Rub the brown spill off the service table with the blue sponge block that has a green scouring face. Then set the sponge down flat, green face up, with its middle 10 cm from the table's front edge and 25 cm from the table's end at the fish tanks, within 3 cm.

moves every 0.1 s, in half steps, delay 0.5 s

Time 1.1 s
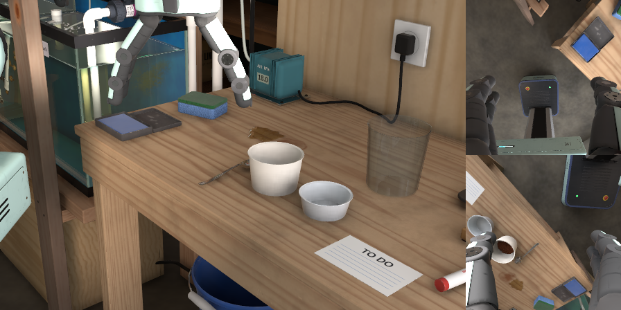C524 R482573465500600500400500509152t500408677i515590678m485590678e453446404 L400554544500600500600500491152t500592677i515409678m485409678e342465479

hold
R501500512500510500500t500504500i500497500m500497500
R501502533500524500500t500507500i500493500m500493500
R503506555500534500500t500510500i500490500m500490500
R503508575500538500500t500510500i500489500m500489500
R502508586500540500500t500509500i500490500m500490500
R502508588500538500500t500507499i500490499m500490499
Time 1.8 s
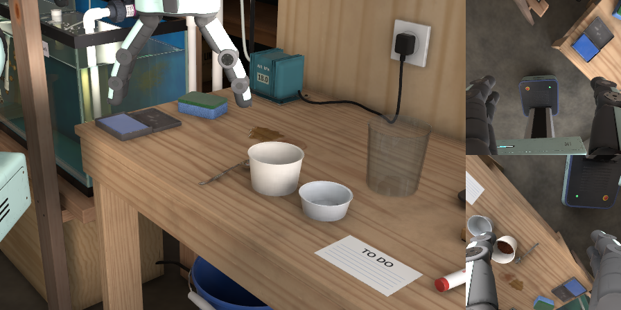C524 R482573466500600500401500512152t500409677i515590678m485590678e453446404 L400554544500600500600500490152t500592677i515409678m485409678e342465479

R502508588502538500500t500506499i500490499m500490499
R504508587502538500500t500506500i500490500m500490500
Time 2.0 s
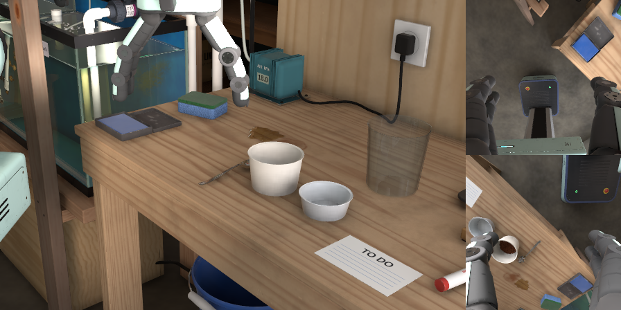C524 R482573472500600500403500524145t500415677i515583679m485583679e456447408 L400554544500600500600500491152t500592677i515409678m485409678e342465479

R504508587502538500500t500507500i500489500m500489500
R504510587500538500500t500508500i500494500m500494500
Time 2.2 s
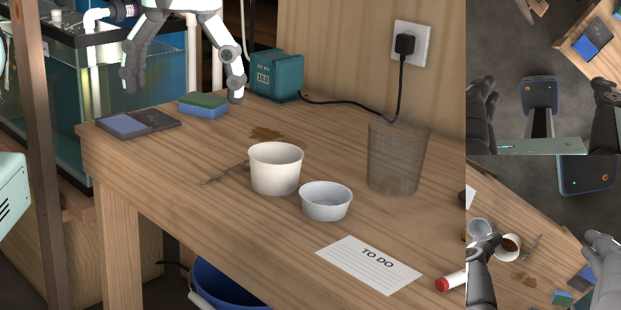C524 R483574481500600500408500538132t500422677i515576679m485576679e461449415 L400554544500600500600500491152t500592677i515409678m485409678e342465479

R504510587502536500500t500508500i500495500m500495500
R504508585502536500500t500508500
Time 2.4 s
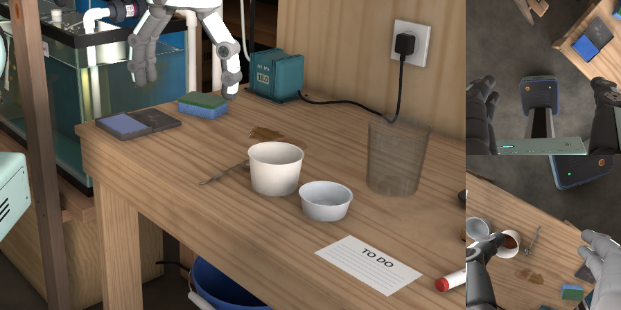C524 R483575490500600500414500551122t500426677i515570678m485570678e465451422 L400554544500600500600500491152t500592677i515409678m485409678e342465479

R504508585502538500500t500502501i500494500m500494500
R502508588502538500500t500497500i500499500m500499500
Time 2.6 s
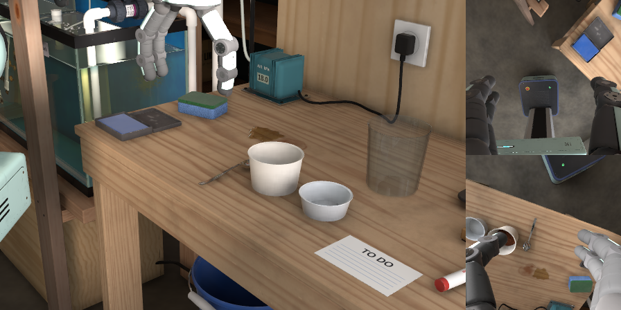C524 R483576499500600500422500562112t500429677i515564678m485564678e469454429 L400554544500600500600500491152t500592677i515409678m485409678e342465479

R502508588500538498500t500499500
R504508587500538498500t500502500i500500501m500500501
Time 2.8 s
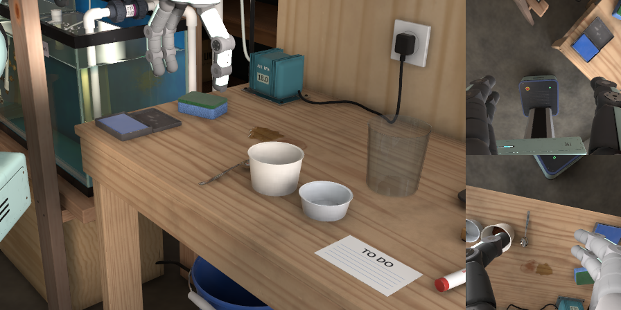C524 R483577509500600500431500573104t500434677i515561678m485561678e471457437 L400554544500600500600500491152t500592677i515409678m485409678e342465479

R504508587502538500500t500511500i500493500m500493500
R504508585502538500500t500503500i500501500m500501500
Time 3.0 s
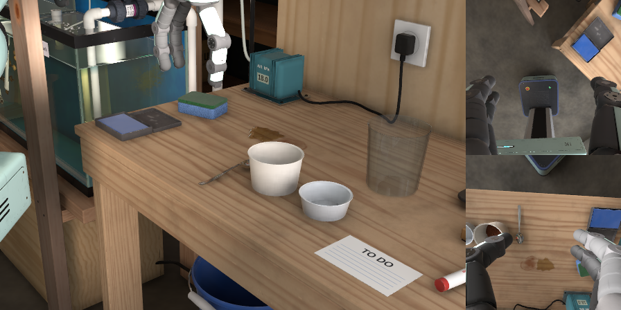C524 R484578518500600500442500582099t500438677i515559678m485559678e473461444 L400554544500600500600500491152t500592677i515409678m485409678e342465479

R502510586502536500500t500501500i500502500m500502500
R502512588502536500500i500504500m500504500
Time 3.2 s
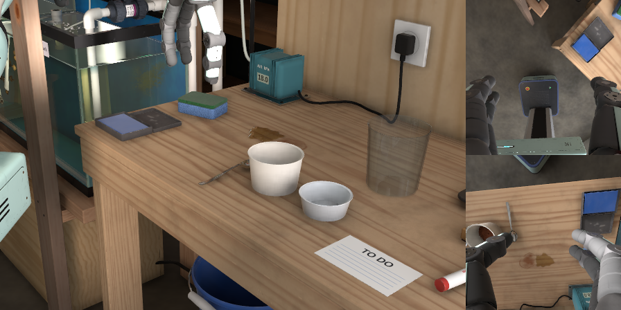C524 R484579527500600499454501589100t500435677i515558678m485558678e473465452 L400554544500600500600500491152t500592677i515409678m485409678e342465479

R504516585502538500500
R503522583502538500500
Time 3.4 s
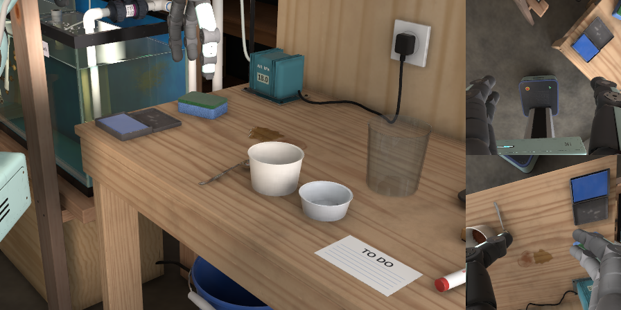C524 R484579537500600499468501595096t500439677i515557679m485557679e473469459 L400554544500600500600500491152t500592677i515409678m485409678e342465479

R504534579501538498500
R504544577501536498500
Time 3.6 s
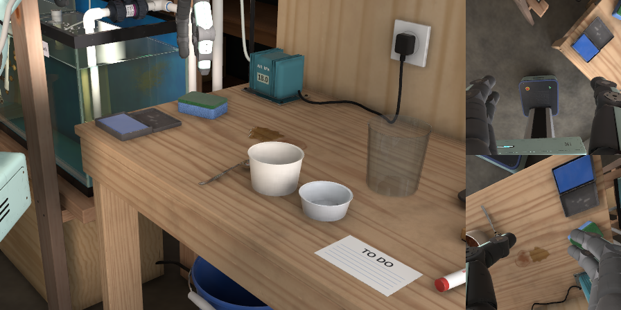C524 R484580546500600499481501598094t500441677i515557678m485557678e472474467 L400554544500600500600500491152t500592677i515409678m485409678e342465479

R503548565501538498500
R502546551502538500500
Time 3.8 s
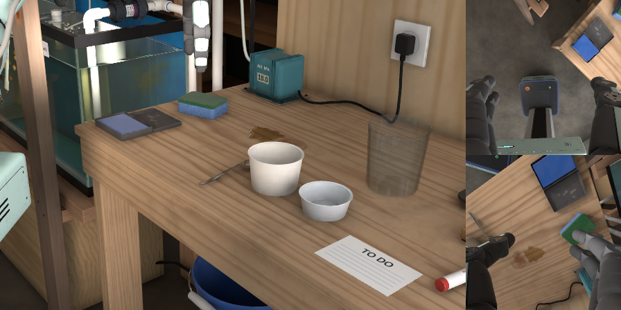C524 R484582555499600499495501600096t500440677i515558678m485558678e471480474 L400554544500600500600500491152t500592677i515409678m485409678e342465479

R502538536502538500500
R502528524502536500500
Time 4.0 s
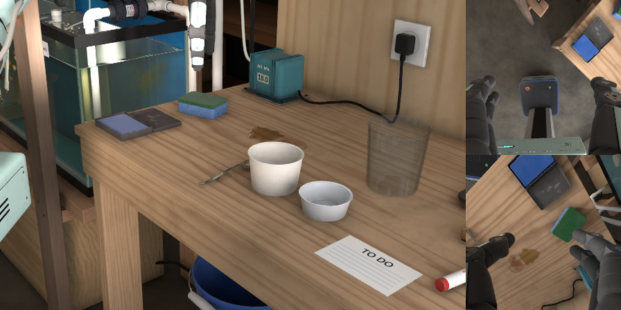C524 R485585564500600499509501600096t500440677i515558678m485558678e469487482 L400554544500600500600500491152t500592677i515409678m485409678e342465479

R501516514502526500500e502518508
R501506504502512500500
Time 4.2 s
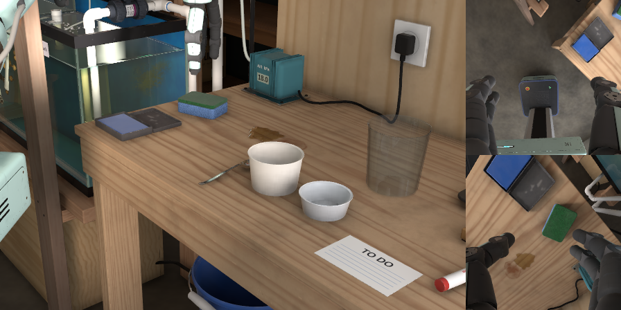C524 R485591571500600499523501597096t500440677i515558678m485558678e466495489 L400554544500600500600500491152t500592677i515409678m485409678e342465479

hold
hold
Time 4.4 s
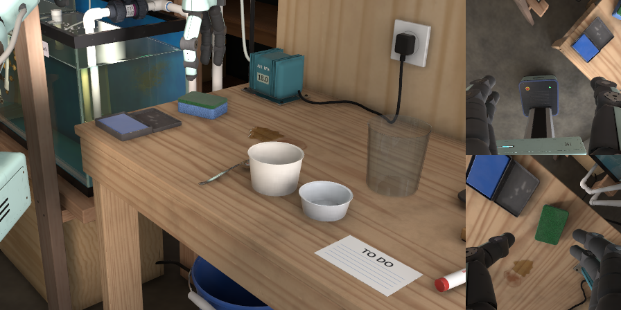C524 R485595575500600499537501593096t500440677i515558678m485558678e465501493 L400554544500600500600500491152t500592677i515409678m485409678e342465479

R498504500500500500500t500501500
R499524502500502500500t500504500i500497500m500497500
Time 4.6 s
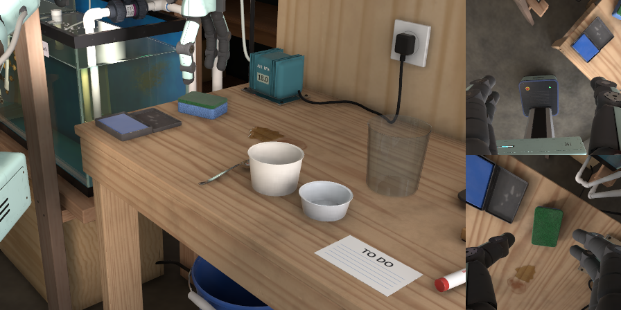C524 R485597577500600499547501588096t500440677i515558678m485558678e465504494 L400554544500600500600500490152t500592677i515409678m485409678e342465479

R499548504500504500500t500505500i500496500m500496500
R501566504500504500500i500496500m500496500
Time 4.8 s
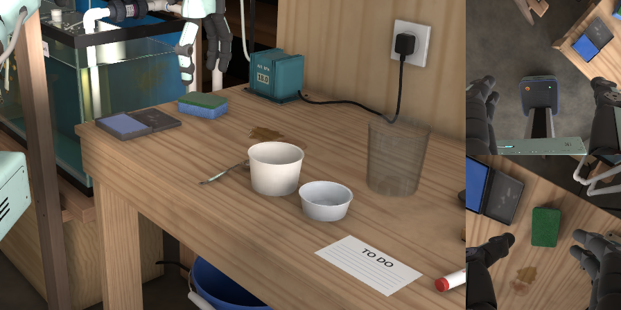C524 R485597577500600500548500588096t500440677i515558678m485558678e465504494 L400554544500600500600500491152t500592677i515409678m485409678e342465479

R501570506500504500500i500496500m500496500
R500556502t500502500i500495500m500495500
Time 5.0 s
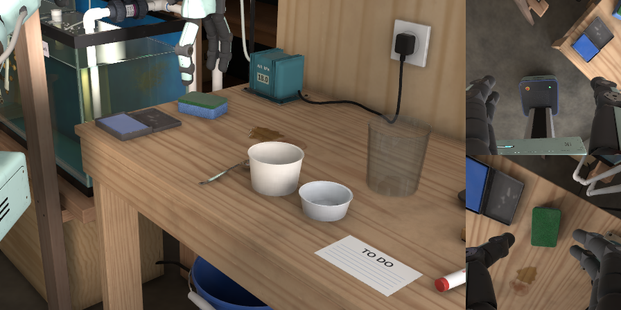C524 R485597577500600500548500588096t500440677i515558678m485558678e465504494 L400554544500600500600500491152t500592677i515409678m485409678e342465479

R500538500
R500518500t500499500i500500499m500500499
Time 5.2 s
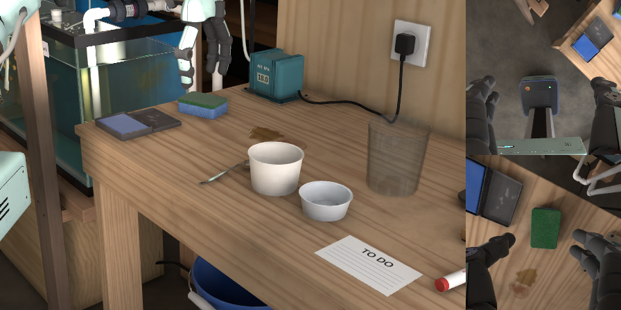C524 R485602578500600500549500587091t500443677i515557678m485557678e465506495 L400554544500600500600500491152t500592677i515409678m485409678e342465479

Rt500505500i500497500m500497500
Rt500501500i500499500m500499500
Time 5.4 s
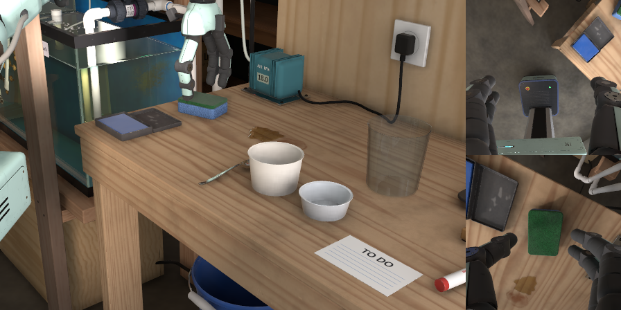C524 R485610578500600499551501586088t500444677i515555678m485555678e466511497 L400554544500600500600500491152t500592677i515409678m485409678e342465479

Rt500504499i500497500m500497500
Rt500505500i500495500m500495500
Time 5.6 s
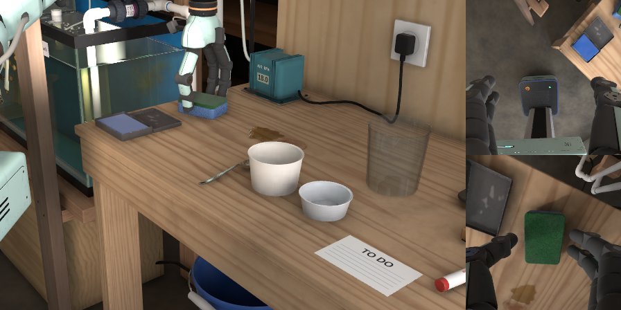C524 R485614578500600499551501586084t500445677i515552678m485552678e466513498 L400554544500600500600500491152t500592677i515409678m485409678e342465479

Rt500509500i500492500m500492500
Rt500511500i500489500m500489500
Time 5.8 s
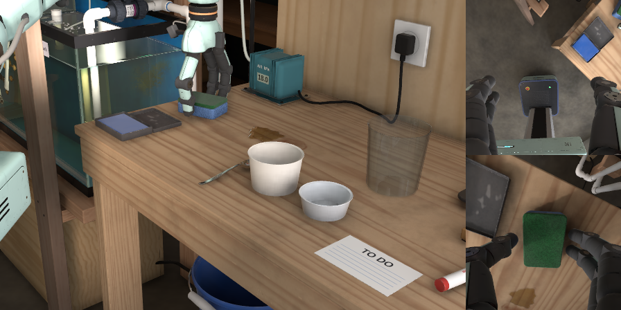C524 R485615578500600500551500586083t500446677i515552678m485552678e466514498 L400554544500600500600500491152t500592677i515409678m485409678e342465479

Rt500501500i500499500m500499500
Rt500507498i500494499m500494499
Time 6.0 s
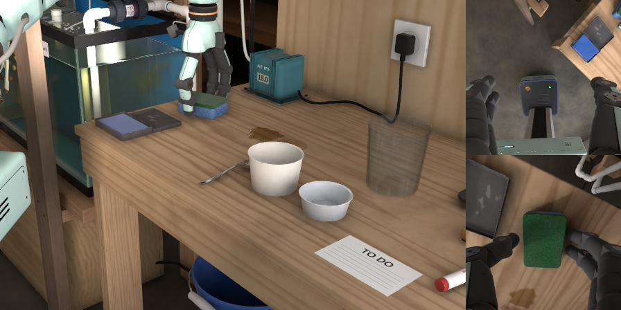C524 R485615578500600500551500586080t500448677i515550678m485550678e466514498 L400554544500600500600500491152t500592677i515409678m485409678e342465479

Rt500502500i500498500m500498500
Rt500505500i500495500m500495500
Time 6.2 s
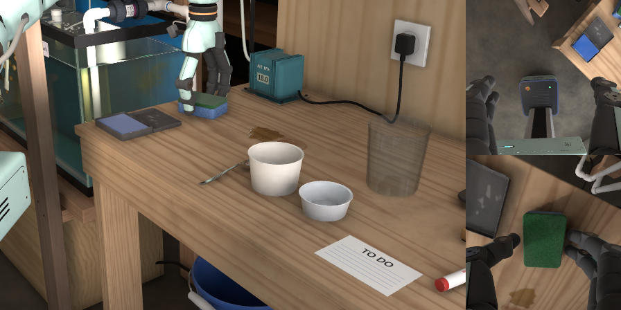C524 R485615578500600500551500586072t500452677i515546678m485546678e466514498 L400554544500600500600500491152t500592677i515409678m485409678e342465479

Rt500503500i500498500m500498500
Rt500513497i500490498m500490498
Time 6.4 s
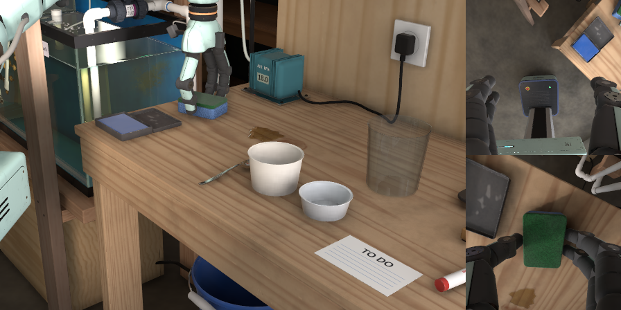C524 R485615578500600500551500586062t500457677i515542678m485542678e466514498 L400554544500600500600500491152t500592677i515409678m485409678e342465479

R500498500t500522495i500484497m500484497
R500484500t500521495i500484497m500484497
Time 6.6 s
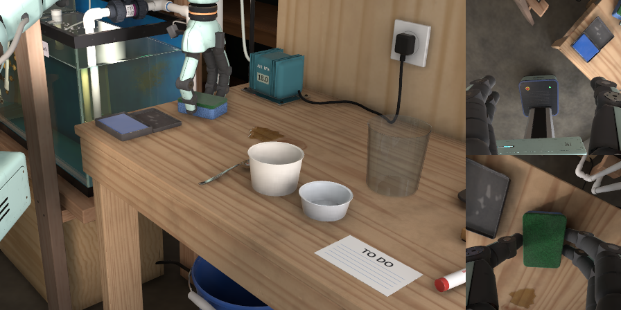C524 R485615578500600500551500586060t500458676i515541678m485541678e466514498 L400554544500600500600500491152t500592677i515409678m485409678e342465479

R501468498t500515497
R506458492t500508499i500492499m500492499
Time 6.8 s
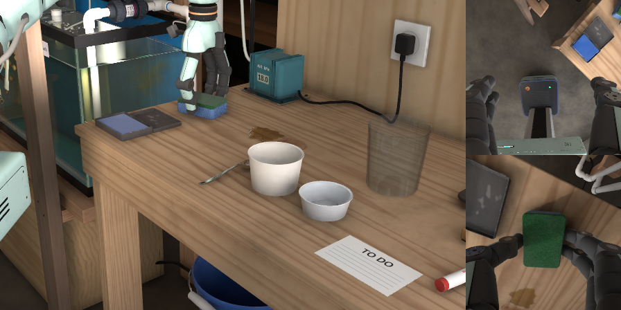C524 R485615578500600500551500586059t500459677i515540678m485540678e466514498 L400554544500600500600500491152t500592677i515409678m485409678e342465479

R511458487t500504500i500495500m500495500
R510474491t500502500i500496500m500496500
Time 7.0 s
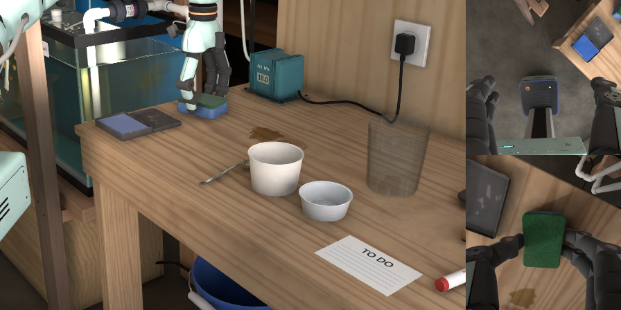C524 R485615578500600500551500586048t500465675i515535677m485535677e466514498 L400554544500600500600500491152t500592677i515409678m485409678e342465479

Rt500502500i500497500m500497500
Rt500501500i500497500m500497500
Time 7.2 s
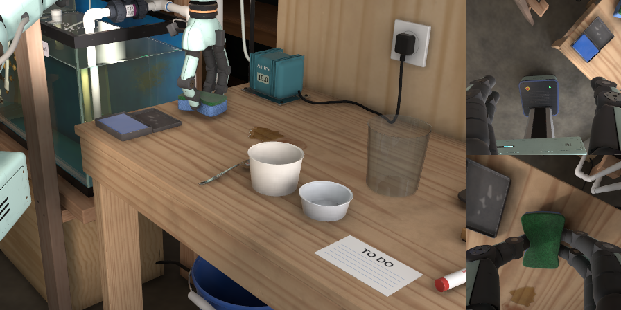C524 R485612578500600500551500586037t500472674i515531677m485531677e466512497 L400554544500600500600500491152t500592677i515409678m485409678e342465479

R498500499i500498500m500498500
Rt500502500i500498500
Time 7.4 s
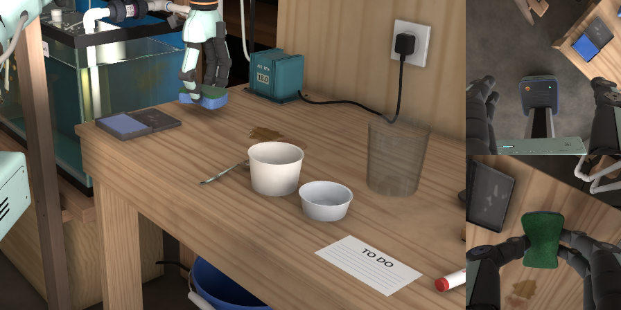C524 R486607577500600500551500586037t500471675i515530677m485531677e466508496 L400554544500600500600500491152t500592677i515409678m485409678e342465479

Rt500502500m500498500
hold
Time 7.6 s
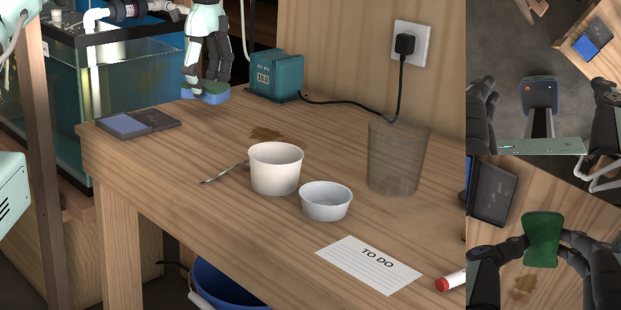C524 R487606577500600500551500586040t500469676i515531678m485531678e467508495 L400554544500600500600500491152t500592677i515409678m485409678e342465479

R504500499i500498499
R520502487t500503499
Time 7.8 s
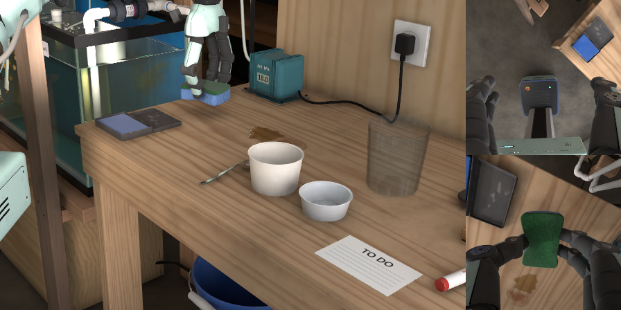C524 R487606577500600500551500586043t500467677i515532678m485532678e467508495 L400554544500600500600500491152t500592677i515409678m485409678e342465479

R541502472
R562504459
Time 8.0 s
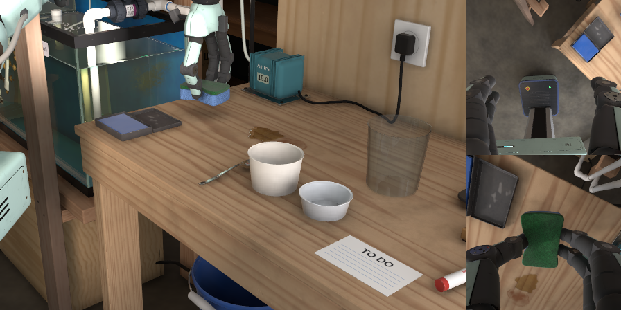C524 R487606576500600500551500586044t500466677i515533679m485533678e466507495 L400554544500600500600500491152t500592677i515409678m485409678e342465479

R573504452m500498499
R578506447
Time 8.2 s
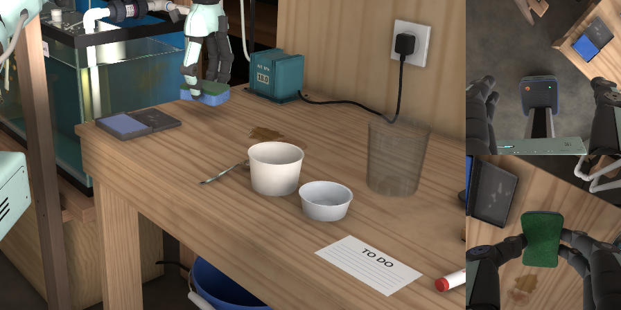C524 R487606576500600500551500586045t500465677i515533679m485533679e467507495 L400554544500600500600500491152t500592677i515409678m485409678e342465479

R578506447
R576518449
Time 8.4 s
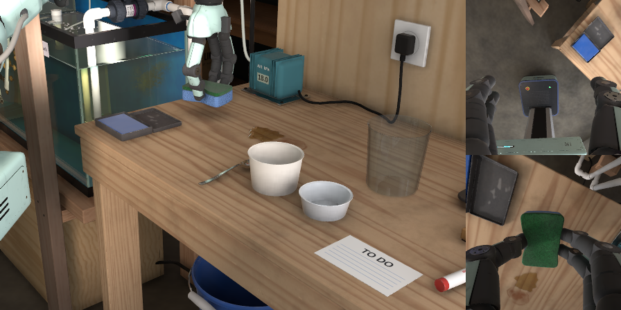C524 R491607574500600500551500586047t500464677i515534678m485533679e469507494 L400554544500600500600500491152t500592677i515409678m485409678e342465479

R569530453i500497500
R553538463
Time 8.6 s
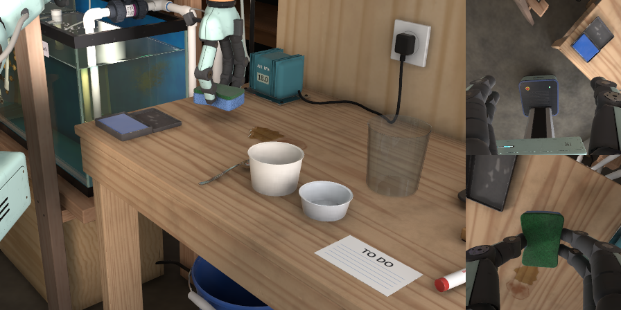C524 R499607569500600500551500586047t500464677i515534678m485533679e473505490 L400554544500600500600500490152t500592677i515409678m485409678e342465479

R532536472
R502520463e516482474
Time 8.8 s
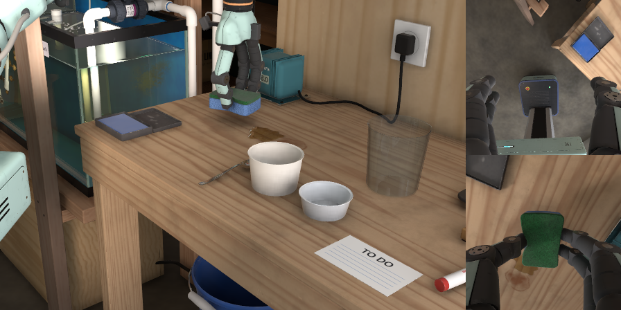C524 R507608563500600500551500586047t500464677i515534678m485534678e478504487 L400554544500600500600500491152t500592677i515409678m485409678e342465479

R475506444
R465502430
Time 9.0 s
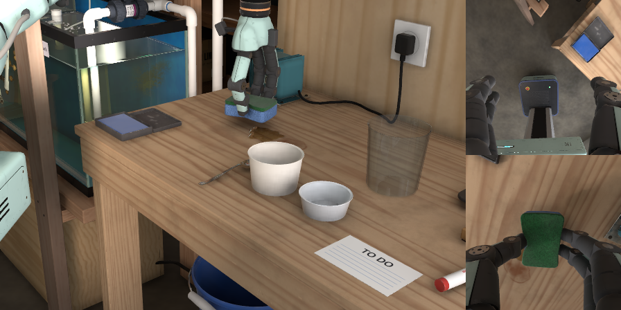C524 R515611558500600500551500586047t500464677i515534678m485534678e482505484 L400554544500600500600500491152t500592677i515409678m485409678e342465479

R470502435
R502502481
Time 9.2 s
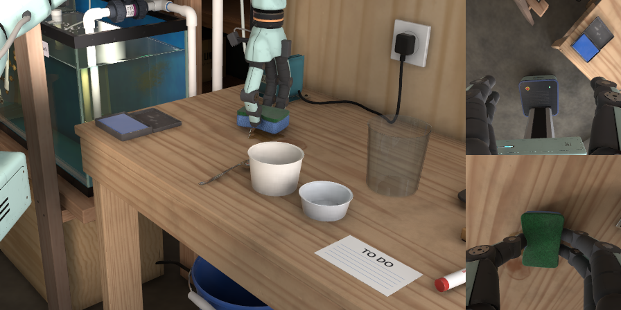C524 R519615555499600500551501586048t500464677i515534679m485534678e484507483 L400554544500600500600500491152t500592677i515409678m485409678e342465479

R534502529
R550504556
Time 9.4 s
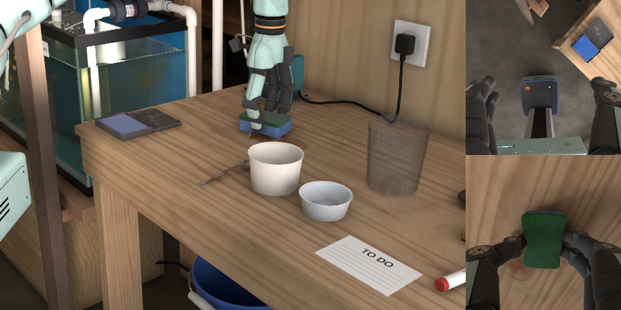C524 R517615550500600500551500586048t500465677i515535679m485535678e485502479 L400554544500600500600500491152t500592677i515409678m485409678e342465479

R545502553
R518500508
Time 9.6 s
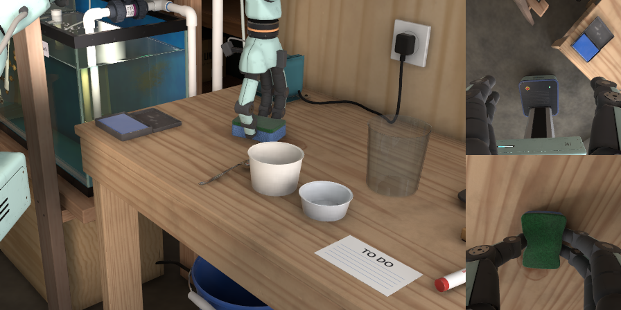C524 R514615543500600500551500586048t500465677i515535679m485535678e486496475 L400554544500600500600500490152t500592677i515409678m485409678e342465479

R489500462501500498500
R470500435
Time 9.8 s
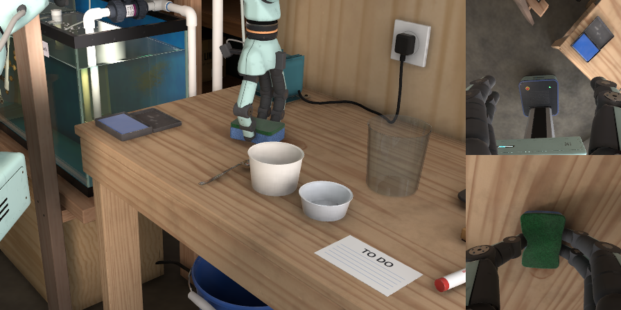C524 R517615545500600500551500586047t500464677i515534679m485534678e486499477 L400554544500600500600500490152t500592677i515409678m485409678e342465479

R465500436
R474502461
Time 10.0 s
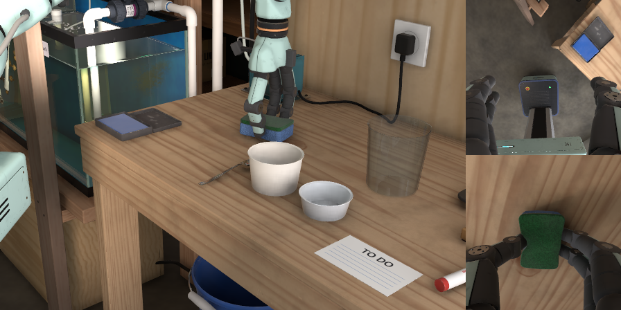C524 R521616551499600499551501586047t500464677i515534679m485534678e487506480 L400554544500600500600500491152t500592677i515409678m485409678e342465479

R489502486
hold
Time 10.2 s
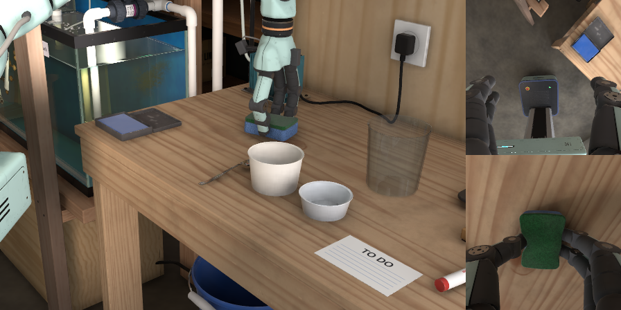C524 R521616547500600500551500586047t500464677i515534679m485534678e487502478 L400554544500600500600500491152t500592677i515409678m485409678e342465479

hold
R489480496498486500500
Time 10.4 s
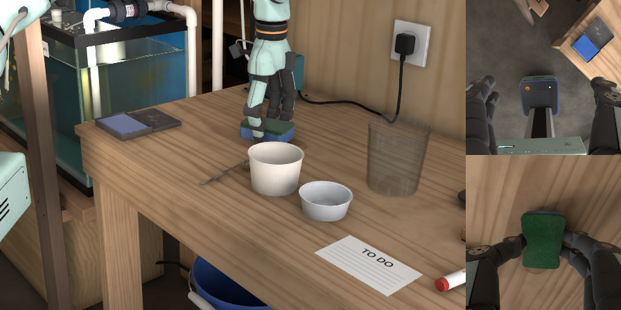C524 R517615540501600500551499586048t500464677i515534679m485535678e487495474 L400554544500600500600500491152t500592677i515409678m485409678e342465479

R475458491498472500500
R449446485500464500500
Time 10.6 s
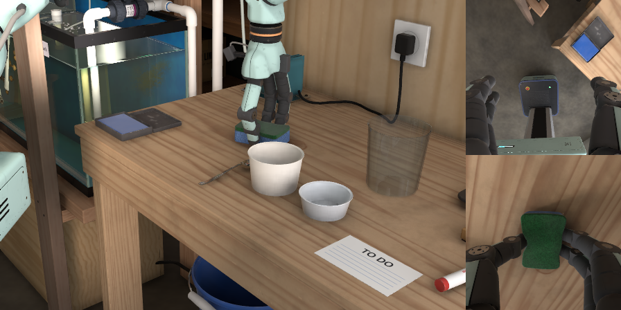C524 R516616539501600501551499586048t500464677i515534679m485535678e487494472 L400554544500600500600500491152t500592677i515409678m485409678e342465479

R426454474500464500500
R408472468500466500500
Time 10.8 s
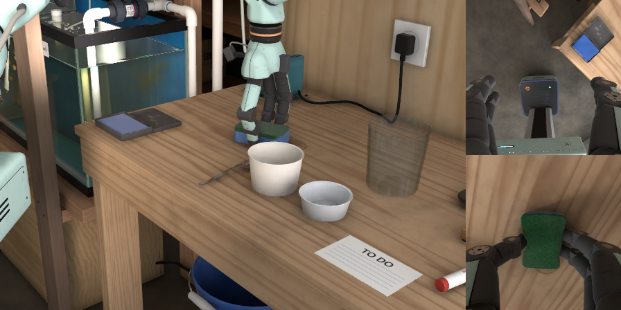C524 R516616539501600500551499586048t500464677i515534679m485535678e486494472 L400554544500600500600500491152t500592677i515409678m485409678e342465479

R402490466498466500500
R399502464499466502500
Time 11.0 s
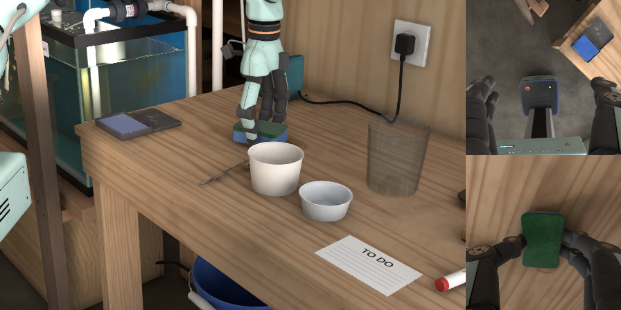C524 R514612538501600500542500591048t500464677i515534679m485535678e486490471 L400554544500600500600500491152t500592677i515409678m485409678e342465479

R402510466499464502500e484476485
R421528471498464500500
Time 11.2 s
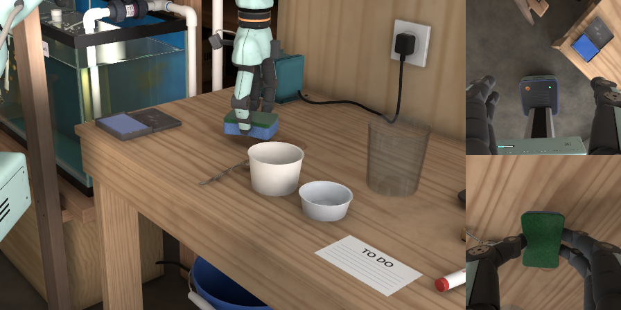C524 R506606535501600500530499595048t500464677i515534679m485535678e483484467 L400554544500600500600500491152t500592677i515409678m485409678e342465479

R448544481498468500500
R471544490499476502500
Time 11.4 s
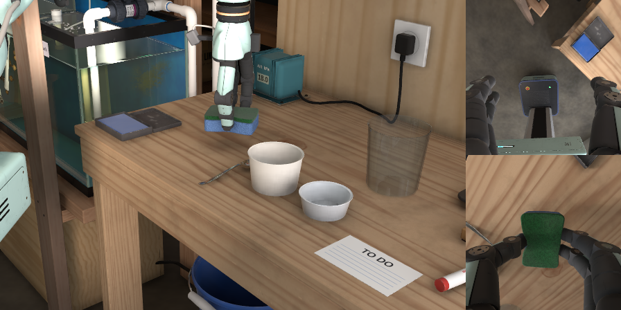C524 R496605531501600500517499598048t500464677i515534679m485535678e480478465 L400554544500600500600500491152t500592677i515409678m485409678e342465479

R486532495500482502500
R495516497
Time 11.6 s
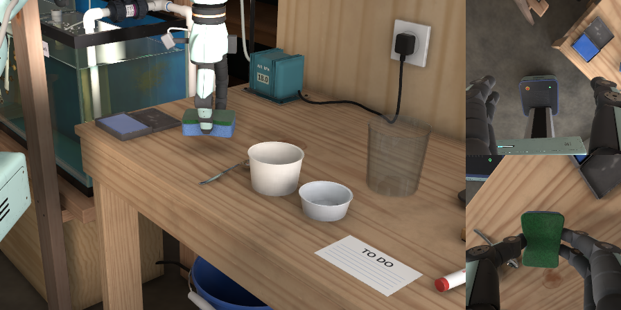C524 R485606527500600500504500600048t500464677i515534679m485535678e478475463 L400554544500600500600500491152t500592677i515409678m485409678e342465479

hold
hold
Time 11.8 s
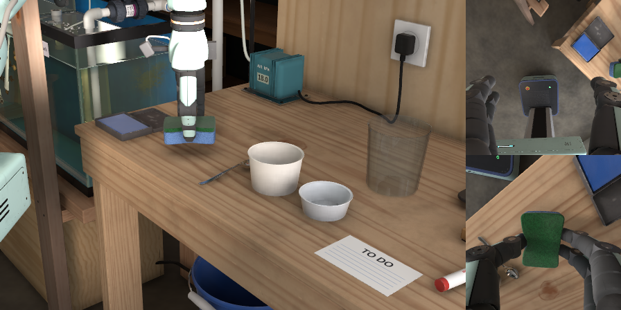C524 R479611525501600500492500600048t500464677i515534679m485535678e477476464 L400554544500600500600500491152t500592677i515409678m485409678e342465479

hold
Rt500499500i500501500m500501500
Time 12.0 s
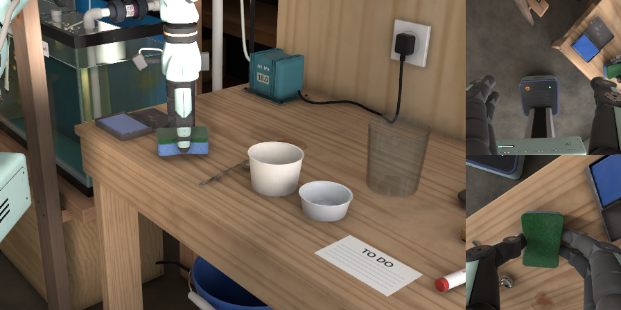C524 R477614524500600500485500599048t500464677i515534679m485535678e478478466 L400554544500600500600500491152t500592677i515409678m485409678e342465479

Rt500492500i500508500m500508500
Rt500488500i500512500m500512500
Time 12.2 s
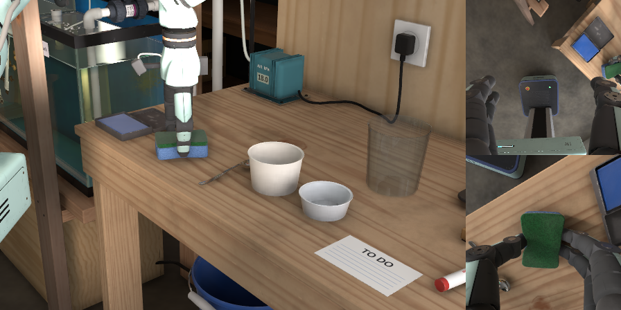C524 R477615524500600500484500599048t500464677i515534679m485535678e478478466 L400554544500600500600500491152t500592677i515409678m485409678e342465479

Rt500489499i500511499m500511499
Rt500492499i500508499
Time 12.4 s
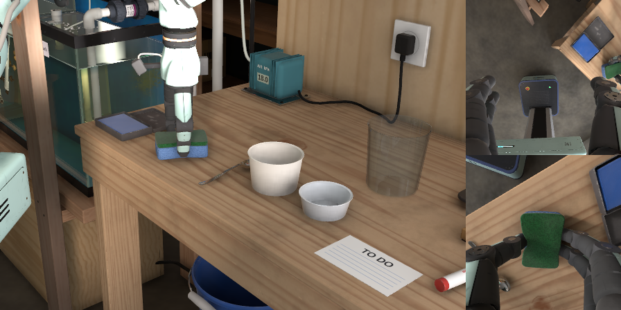C524 R477615524500600500484500599048t500464677i515534679m485535678e478478466 L400554544500600500600500491152t500592677i515409678m485409678e342465479

Rt500497500i500503500m500503500
Ri500501500
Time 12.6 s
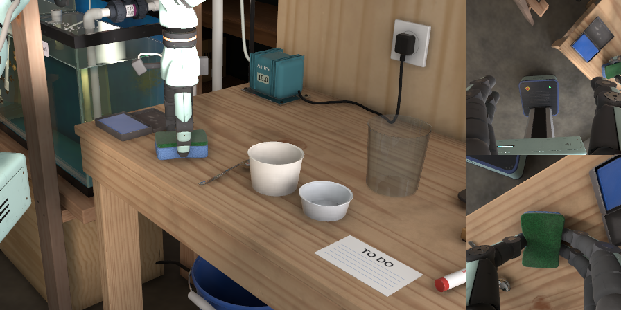C524 R477615524500600500484500599054t500461677i515537679m485537678e478478466 L400554544500600500600500491152t500592677i515409678m485409678e342465479

R500496500t500499500i500502500m500502500
R500480500t500495500i500505500m500505500
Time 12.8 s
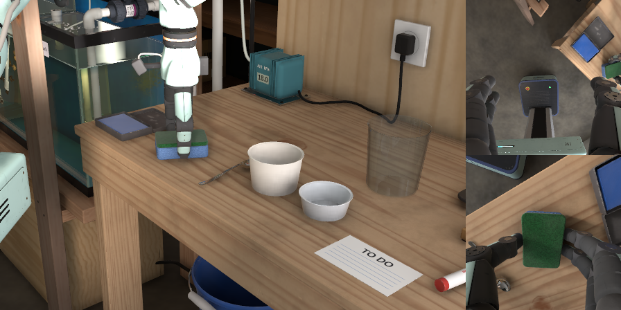C524 R477615524500600500484500599069t500453677i515544679m485545678e478478466 L400554544500600500600500491152t500592677i515409678m485409678e342465479

R500460500t500492500i500509500m500509500
R500438500t500490500i500511500m500511500
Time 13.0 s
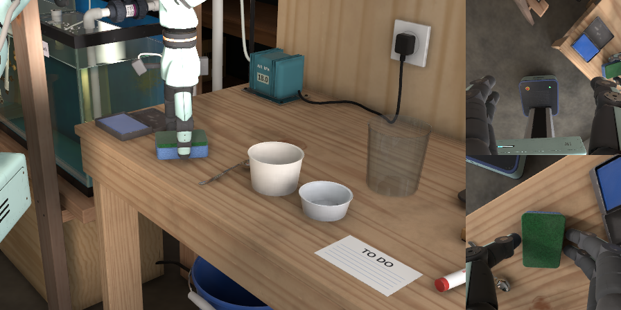C524 R477615524500600500484500599075t500450676i515548678m485548678e478478466 L400554544500600500600500491152t500592677i515409678m485409678e342465479

R500424500t500492500
R500418500
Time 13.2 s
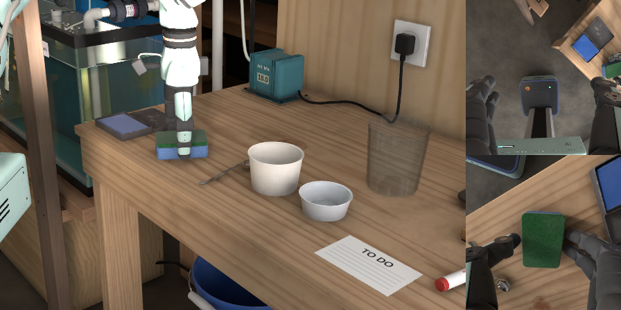C524 R477615524500600500484500599075t500450677i515548678m485548678e478478466 L400554544500600500600500491152t500592677i515409678m485409678e342465479

R500420500
R498432500
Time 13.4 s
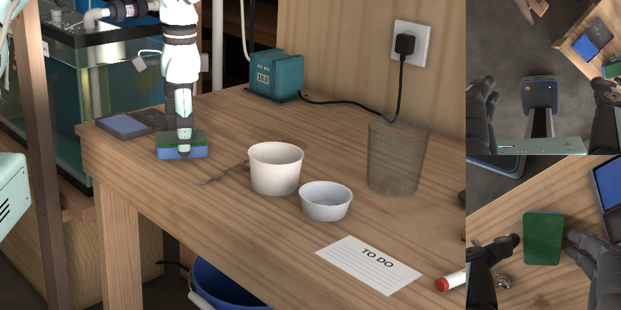C524 R477611524500600500484500599083t500446677i515552678m485552678e477476464 L400554544500600500600500491152t500592677i515409678m485409678e342465479

R498450500
R500474500
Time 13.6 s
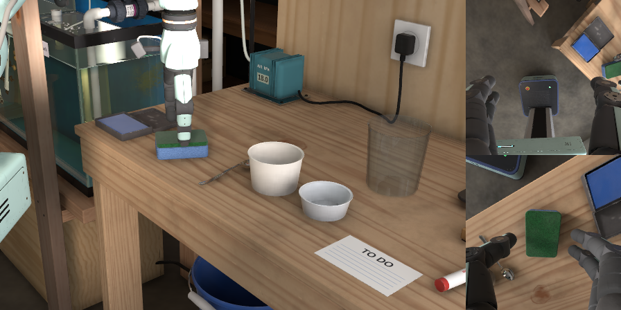C524 R478603524500600500484500599096t500440677i515558678m485558678e476472460 L400554544500600500600500491152t500592677i515409678m485409678e342465479

hold
hold
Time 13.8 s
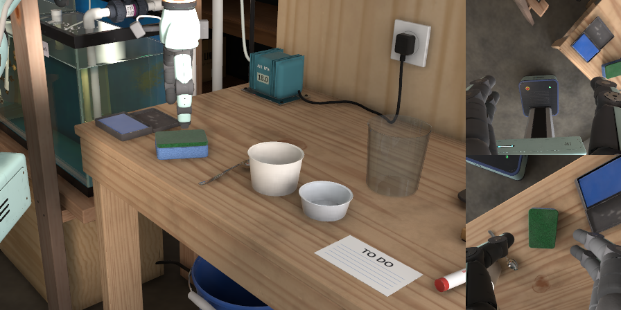C524 R478594524500600500484500599099t500439677i515560678m485560678e474468456 L400554544500600500600500491152t500592677i515409678m485409678e342465479

R500500500
hold
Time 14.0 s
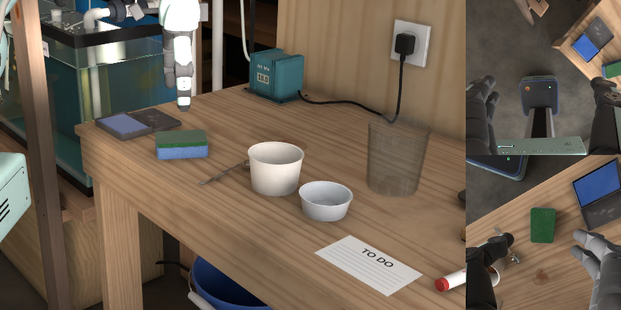C524 R477588524500600500484500599099t500438677i515560678m485560678e473465453 L400554544500600500600500491152t500592677i515409678m485409678e342465479

hold
hold
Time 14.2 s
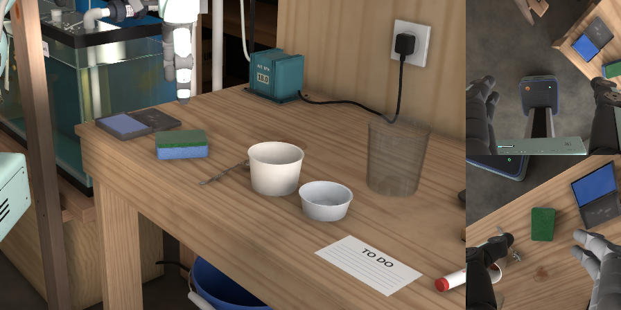C524 R477587524500600500484500599099t500438677i515560678m485560678e473465453 L400554544500600500600500491152t500592677i515409678m485409678e342465479

hold
hold
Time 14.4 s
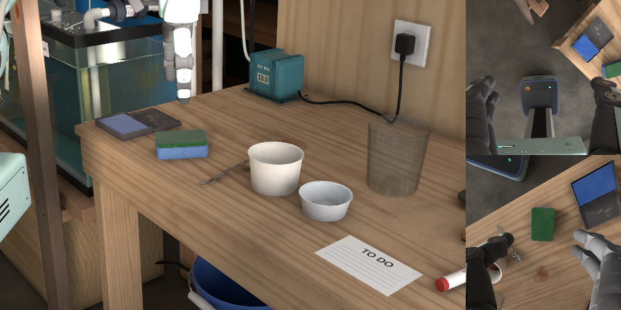C524 R477587524500600500484500599099t500438677i515560678m485560678e473465453 L400554544500600500600500491152t500592677i515409678m485409678e342465479

hold
hold
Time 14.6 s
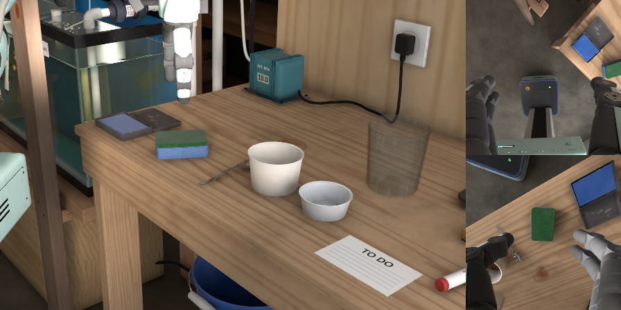C524 R477587524500600500484500599099t500438677i515560678m485560678e473465453 L400554544500600500600500491152t500592677i515409678m485409678e342465479

hold
hold
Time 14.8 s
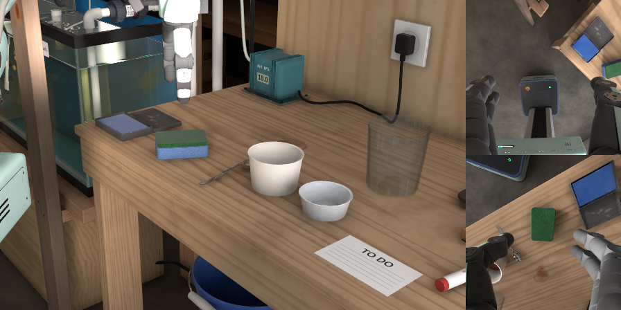C524 R477587524500600500484500599099t500438677i515560678m485560678e473465453 L400554544500600500600500491152t500592677i515409678m485409678e342465479

hold
hold
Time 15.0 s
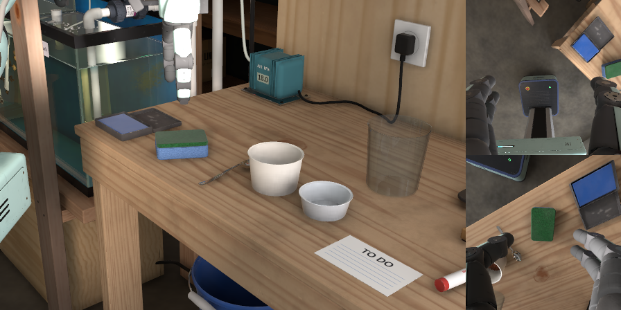C524 R477587524500600500484500599099t500438677i515560678m485560678e473465453 L400554544500600500600500491152t500592677i515409678m485409678e342465479

hold
hold
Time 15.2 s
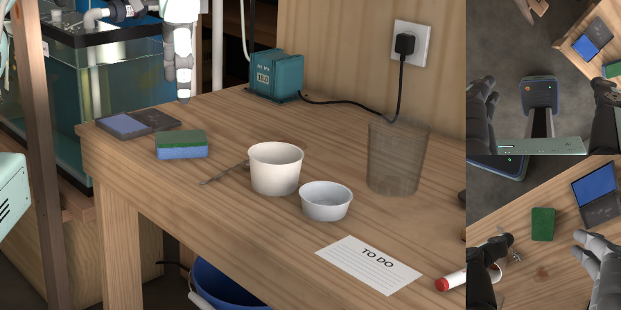C524 R477587524500600500484500599099t500438677i515560678m485560678e473465453 L400554544500600500600500491152t500592677i515409678m485409678e342465479

hold
hold
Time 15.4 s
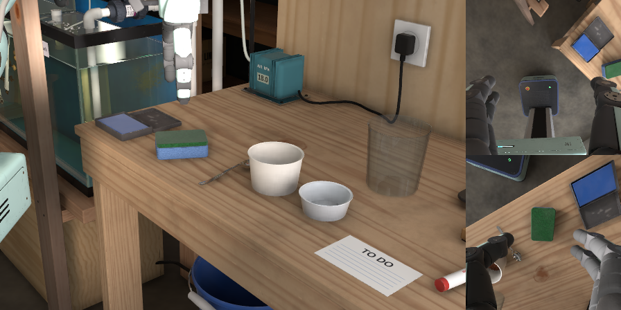C524 R477587524500600500484500599099t500438677i515560678m485560678e473465453 L400554544500600500600500491152t500592677i515409678m485409678e342465479

hold
hold
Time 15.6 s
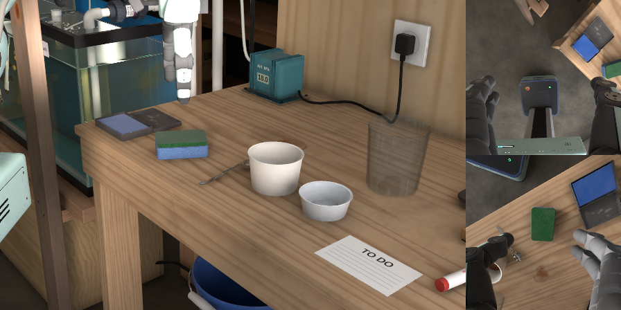C524 R477587524500600500484500599099t500438677i515560678m485560678e473465453 L400554544500600500600500491152t500592677i515409678m485409678e342465479

done
